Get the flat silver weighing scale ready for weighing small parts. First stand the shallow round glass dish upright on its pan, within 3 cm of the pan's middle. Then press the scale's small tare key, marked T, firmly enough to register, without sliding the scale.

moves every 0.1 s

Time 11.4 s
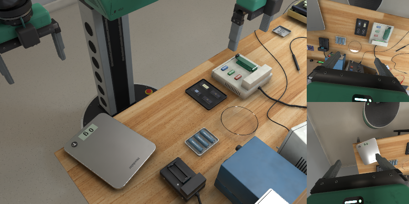C548 R432607368500600499577500563110e346566401 L554607394499600500578501563110e598569475

R500499502500500500460 L500499502
R496508502500500500460 L506499507
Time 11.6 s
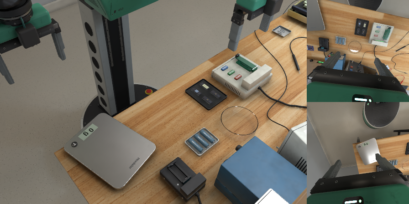C548 R432607368500600499578500563100e346566401 L554607394499600500578501563110e598569475

R490521503500500500460 L516498515
R489535505500500500460 L525496523
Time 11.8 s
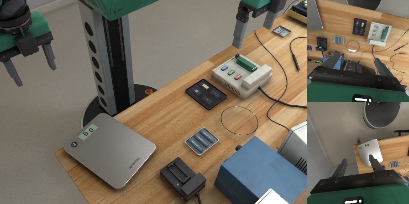C548 R430613368500600500578500563059e344567403 L558607398499600500578501563110e601569478

R493546506500500500470 L530495527
R507547505 L532496528
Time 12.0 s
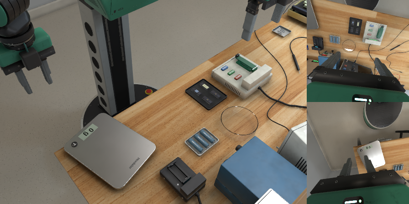C548 R429624369500600500578500563040e343566406 L565606404499600500578501563110e605570484

R526542504 L533496527e517501530
R536530503 L527497522e513500525
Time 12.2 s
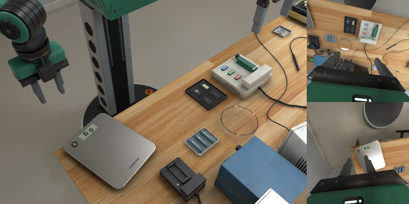C548 R436633370500600500577500563040e346573399 L572605409499600500578501563110e609570491

R534517502 L517498515e508501516
R530508502499500500500 L510498511e505501510
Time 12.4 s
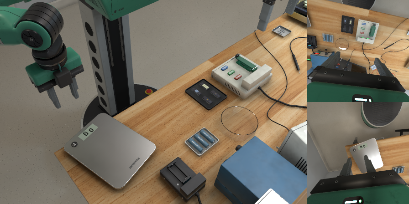C548 R442635370500600500577500563040e351590390 L575605411499600500578501563110e611570495

R531505503e542573467 L508497510
R541504503e551557466 L506498507
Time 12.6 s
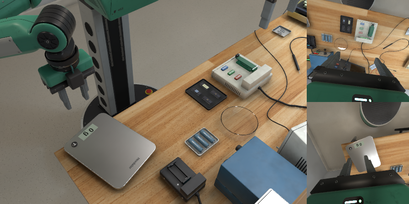C548 R450637370500600500578500563040e359606383 L576605413499600500578501563110e612570497

R552504503e560540464 L503499504
R557505503e562521466
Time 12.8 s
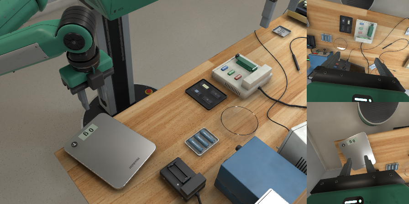C548 R462638370500600500578500563040e372615375 L577605413499600500578501563110e612570497

R557505503e558506470
R556505503e554495474
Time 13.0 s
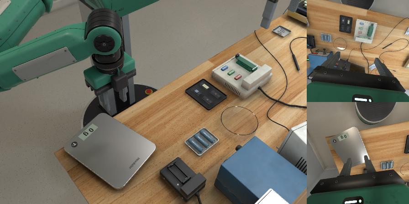C548 R472639370500600500578500563040e384616369 L577605413499600500578500563110e612570497

R555505504e552490478
R555505504e550485481
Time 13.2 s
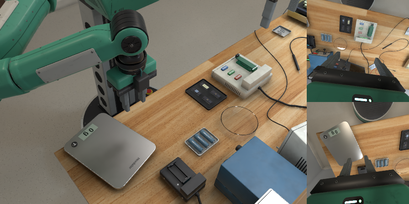C548 R487641371500600499577501563040e396614364 L577605413499600500578500563110e612570497

R555505503e550480484
R556506502e550479487
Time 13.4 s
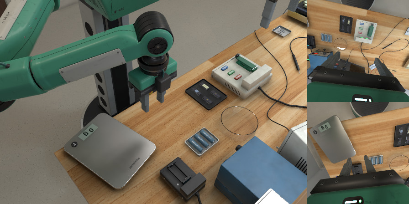C548 R499642371499600499577501563040e407610360 L577605413499600500578500563110e612570497

R556506502e553489492
R555506502
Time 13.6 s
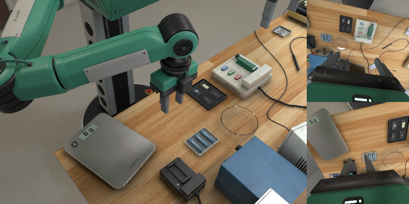C548 R511643371499600499577501563040e418607358 L577605413499600500578501563110e612570497

R555506503
R556507503
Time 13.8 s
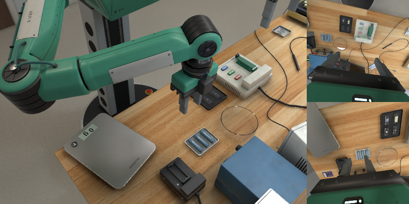C548 R523645372500600499577501563040e430607358 L577605413499600500578501563110e612570497

R556508502
R553514502
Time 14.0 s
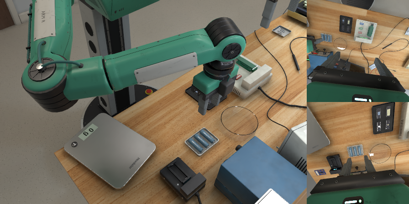C548 R536646372499600499577501563040e442608359 L577605413499600500578501563110e612570497

R548522502
R535530501
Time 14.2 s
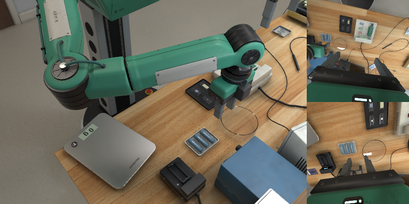C548 R546652372499600499577501563040e452609362 L577605413499600500578501563110e612570497

R522533500
R509528500
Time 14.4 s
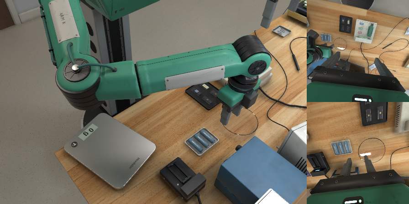C548 R549657372499600499577501563040e457612364 L577605413499600500578501563110e612570497

R502519501
R499509500
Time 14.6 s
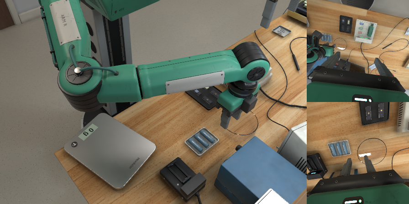C548 R550662372500600500577500563040e457614364 L577605413499600500578501563110e612570497

R499503500
hold
hold
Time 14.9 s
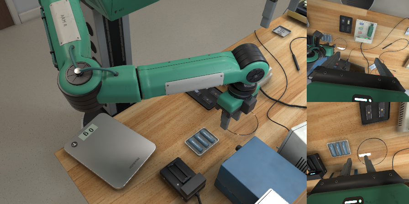C548 R550663372500600500577500563040e457615364 L577605413499600500578501563110e612570497

hold
L499499501
R498498501 L498498502
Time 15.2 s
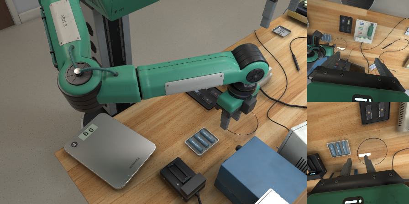C548 R550663372500600500577500563040e457615364 L577605413499600500578501563110e612570497

hold
hold
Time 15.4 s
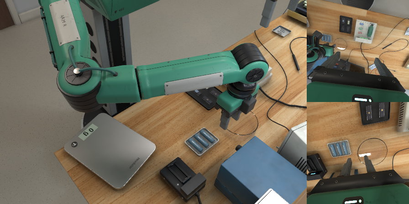C548 R550662372500600500578500563040e457614364 L577605413499600500578501563110e612570497

hold
R500509501500500500491
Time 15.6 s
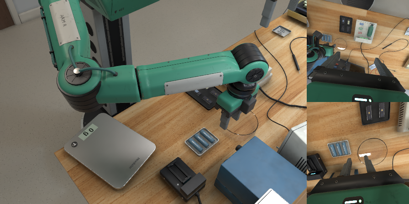C548 R550663372500600500578500563040e457614364 L577605413499600500578501563110e612570497

R501519501500500500481
R500522501
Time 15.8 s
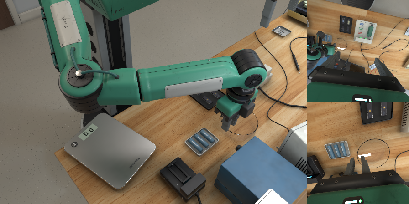C548 R550668372500600500577500563021e457616365 L577605413499600500578501563110e612570497

R500519500
R499516500
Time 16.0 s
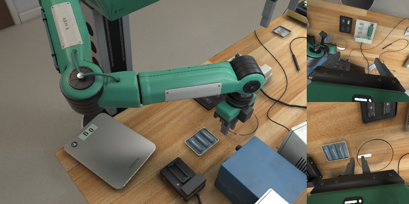C548 R550672372500600500578500563021e457618365 L577605413499600500578501563110e612570497

R499512501
R499506501
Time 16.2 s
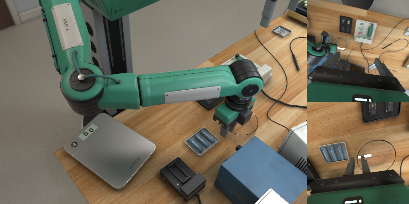C548 R550674372500600500577500563021e457620366 L577605413499600500578501563110e612570497

hold
hold
R499499501500500500479
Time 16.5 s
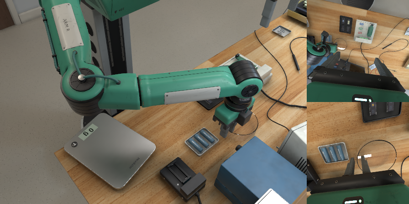C548 R550675372500600500577500563021e457620366 L577605413499600500578501563110e612570497

hold
hold
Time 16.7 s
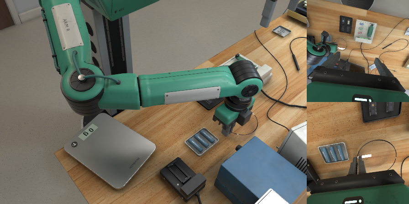C548 R550675372500600500578500563004e457620366 L577605413499600500578501563110e612570497

hold
hold
hold
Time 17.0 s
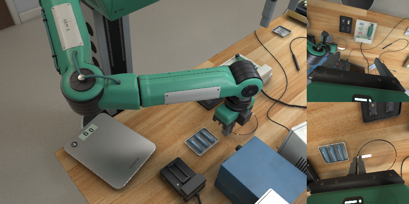C548 R550675372500600500578500563004e457620366 L577605413499600500578501563110e612570497

R499489500
R498477500
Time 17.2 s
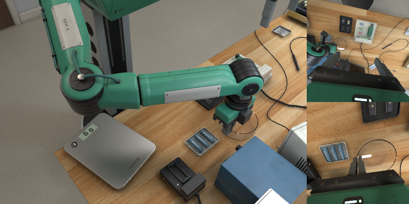C548 R550672372500600500577500563004e457619365 L577605413499600500578501563110e612570497

R490466498
R479463496
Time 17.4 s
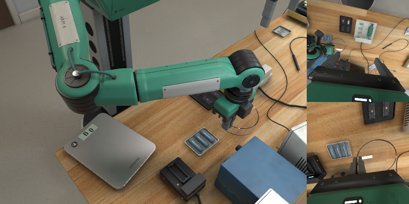C548 R547664371500600499578500563004e455616364 L577605414499600500578501563110e612570497

R464473492
R453486489
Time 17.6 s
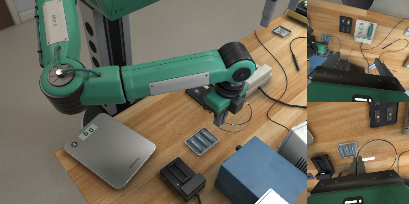C548 R539660369500600499578500563004e448613362 L577605414499600500578501563110e612570497

R448496488
R447499488
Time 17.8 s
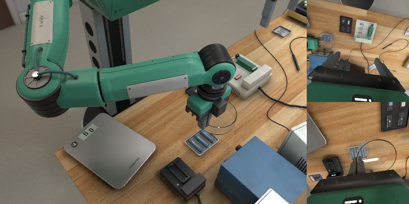C548 R527659367501600499577500563004e437613359 L577605413499600500578501563110e612570498

R448499488
R448498488
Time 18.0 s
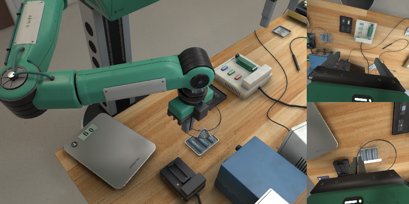C548 R519659364501600499577500563004e426612359 L577605413499600500578501563110e612570497

R448499489
R447500488
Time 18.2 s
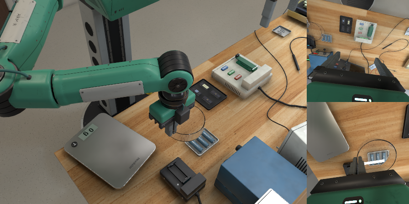C548 R505659361500600499577500563004e414611359 L577605413499600500578501563110e612570497

R448499488
R449498488
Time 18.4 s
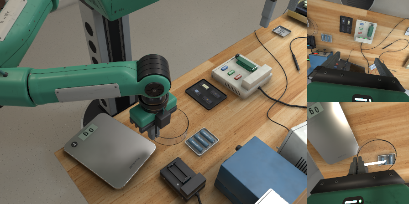C548 R493659358501600499577500563004e403610361 L577605413499600500578501563110e612570497

R449499488
R448499488
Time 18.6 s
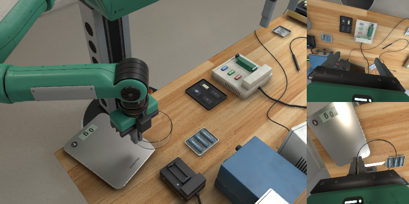C548 R482659355500600499577500563004e392608364 L577605413499600500578501563110e612570497

R448499489
R450500489
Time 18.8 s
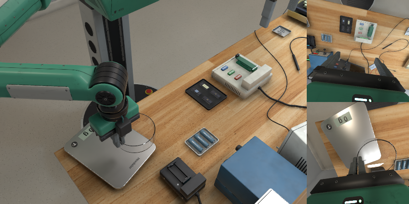C548 R471660353500600499577500563004e381606368 L577605413499600500578501563110e612570497

R457505490
R466511493
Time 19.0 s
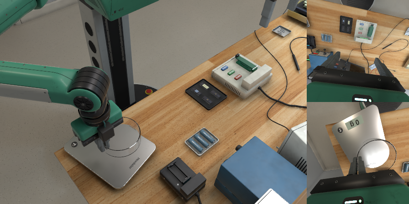C548 R462661351500600500577500563004e373603372 L576604413499600500578501563110e612570497

R479513496 L501500501
R491511499
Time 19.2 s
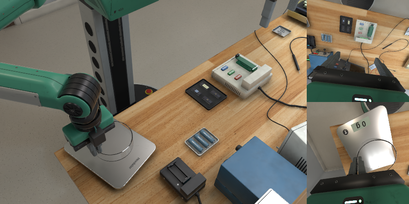C548 R458664350500600500577500563004e369603375 L577605413499600500578501563110e612570497

R498506501
hold
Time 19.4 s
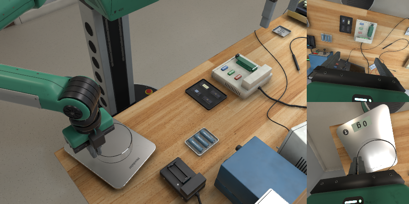C548 R458666350500600499577500563004e368603375 L577605413499600500578501563110e612570497

hold
hold
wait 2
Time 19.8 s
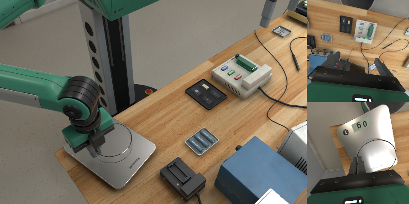C548 R458666350500600499577500563004e368603375 L577605413499600500578501563110e612570497

R502498502
hold
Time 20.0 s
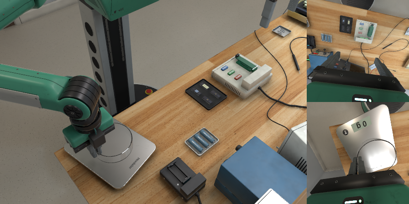C548 R458666350500600499577500563004e368603375 L577605413499600500578501563110e612570497

hold
hold
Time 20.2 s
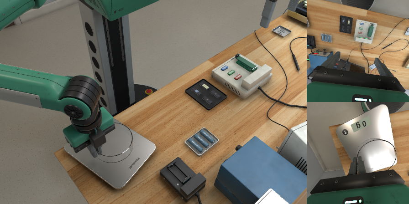C548 R458666350500600499577500563004e369603375 L577605413499600500578501563110e612570497

R500505501
R500511501
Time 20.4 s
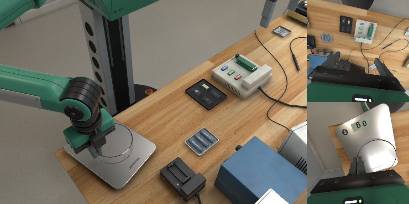C548 R458667350500600499577500563004e369603375 L577605413499600500578501563110e612570497

R500511502
R500508501500500500518
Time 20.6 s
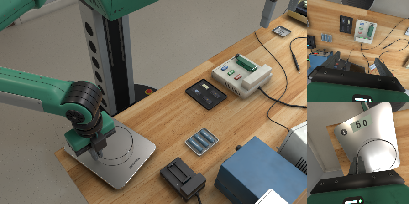C548 R458669350500600500577500563004e369604375 L577605413499600500578501563110e612570497

R500503501
hold
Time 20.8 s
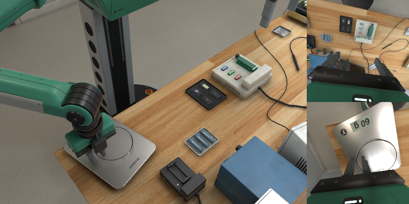C548 R458670350500600500577500563022e369604375 L577605413499600500578501563110e612570497

hold
hold
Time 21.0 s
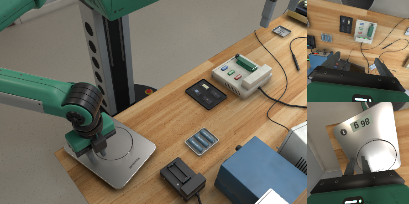C548 R458670350500600500577500563022e369604375 L577605413499600500578501563110e612570497

hold
R500488501
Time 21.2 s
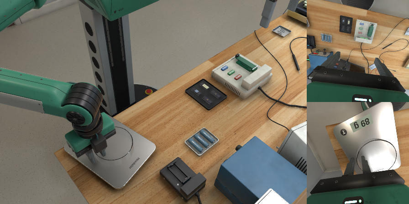C548 R458670350500600500577500563022e369604375 L577605413499600500578501563110e612570497

R499477503
R490473509
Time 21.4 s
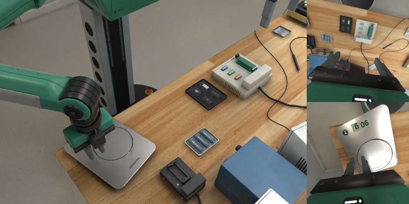C548 R458665350500600500577500563022e368603375 L577605413499600500578501563110e612570497

R479475516500500500478
R468485523
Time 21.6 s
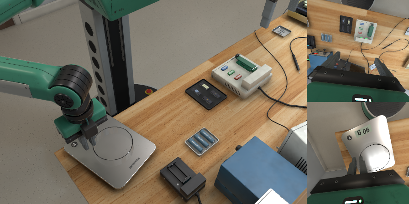C548 R452660354500600499577500563000e364600378 L577605413499600500578501563110e612570497

R463496527
R469509523
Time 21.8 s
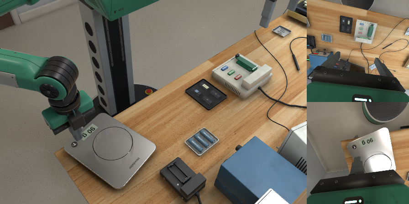C548 R446660359500600499577500563000e356596384 L576605413499600500578501563110e612570497

R480517516
R491518508
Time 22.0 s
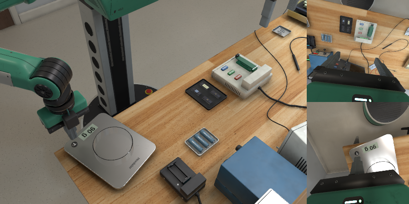C548 R440665363500600499577500563000e353594388 L577605413499600500578501563110e612570497

R497513503
R499507501
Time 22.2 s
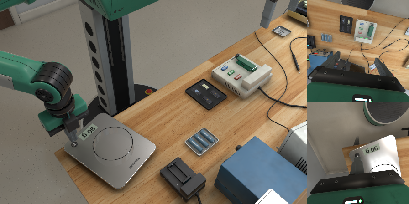C548 R440667362500600500577500563000e352594388 L577605413499600500578501563110e612570497

hold
hold
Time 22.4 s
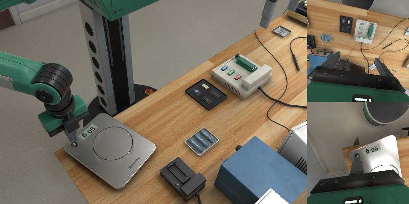C548 R440668362500600500577500563000e352594388 L577605413499600500578501563110e612570497

hold
R499507501
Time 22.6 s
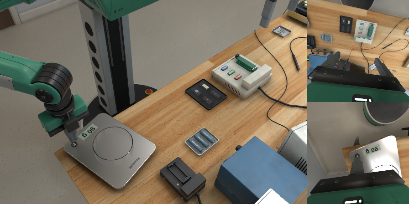C548 R440668362500600499577500563000e352594388 L577605413499600500578501563110e612570497

R498514501
R499514501
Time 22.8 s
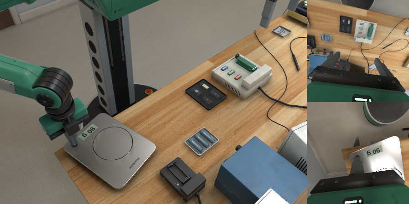C548 R439672363500600500577500563000e352595388 L577605413499600500578501563110e612570497

R500509500
R500507501
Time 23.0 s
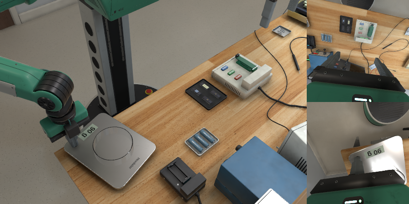C548 R440673362500600500577500563000e353595388 L577605413499600500578501563110e612570497

R500506502
R500504502
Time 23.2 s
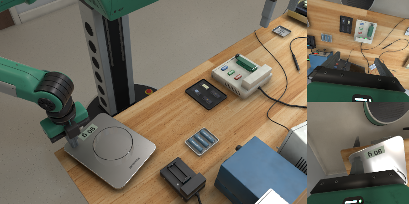C548 R440674362500600499577501563000e353595388 L577605413499600500578501563110e612570497

R500504502
hold
hold
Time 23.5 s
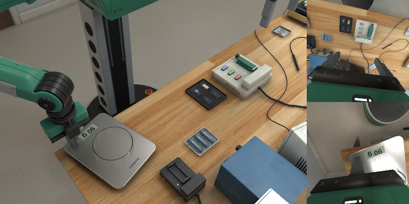C548 R440674362500600499577501563000e353595388 L577605413499600500578501563110e612570497

R500494502
R500483502501500500540
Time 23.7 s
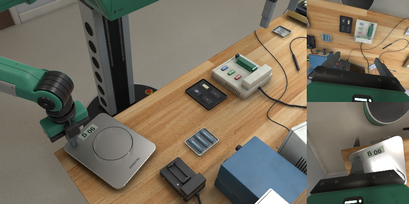C548 R440673362500600500577500563000e353595388 L577605413499600500578500563110e612570497

R500468502500500500540
R499456503500500500540
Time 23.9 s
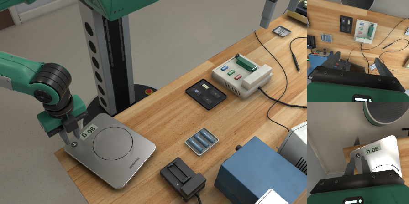C548 R439665362500600500577500563032e352594389 L577605413499600500578500563110e612570497

R496452507500500500540
R494452509500500500540
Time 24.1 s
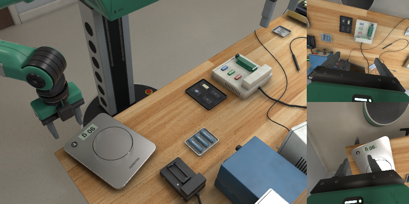C548 R438655364500600500577500563071e350592391 L577605413499600500578501563110e612570497

R491454512500500500540
R490457513500500500530
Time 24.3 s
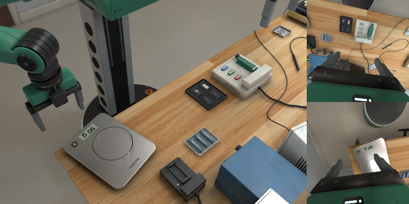C548 R436645366500600500577500563109e348590394 L577605413499600500578501563110e612570497

R491466512
R493476510
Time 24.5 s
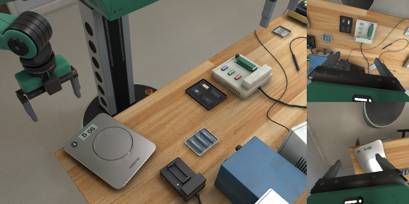C548 R434638369500600499577500563110e346588396 L577605413499600500578501563110e612570497

R495483508
R497488505
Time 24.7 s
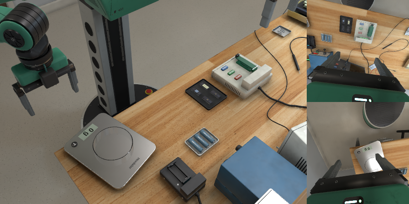C548 R433635370500600499577500563110e345587398 L577605413499600500578501563110e612570497

R498493503
hold
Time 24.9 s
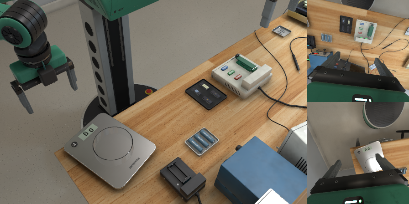C548 R433634370500600500577500563110e344587398 L577605413499600500578501563110e612570497

hold
hold
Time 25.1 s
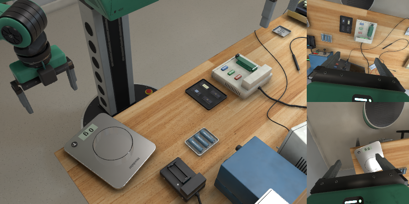C548 R433634370500600500577500563110e344587398 L577605413499600500578501563110e612570497

hold
hold
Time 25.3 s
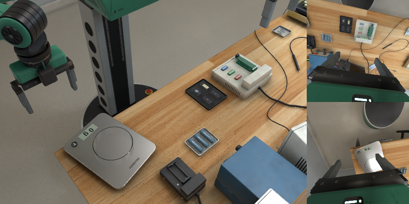C548 R433634370500600500577500563110e344587398 L577605413499600500578501563110e612570497

hold
hold
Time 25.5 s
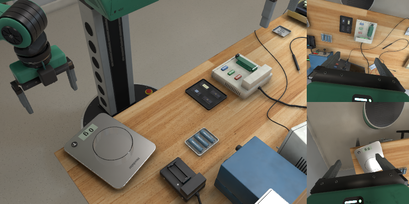C548 R433634370500600500577500563110e344587398 L577605413499600500578501563110e612570497

hold
hold
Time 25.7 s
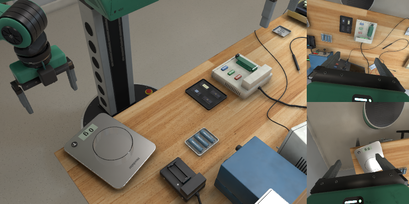C548 R433634370500600500577500563110e344587398 L577605413499600500578501563110e612570497

done
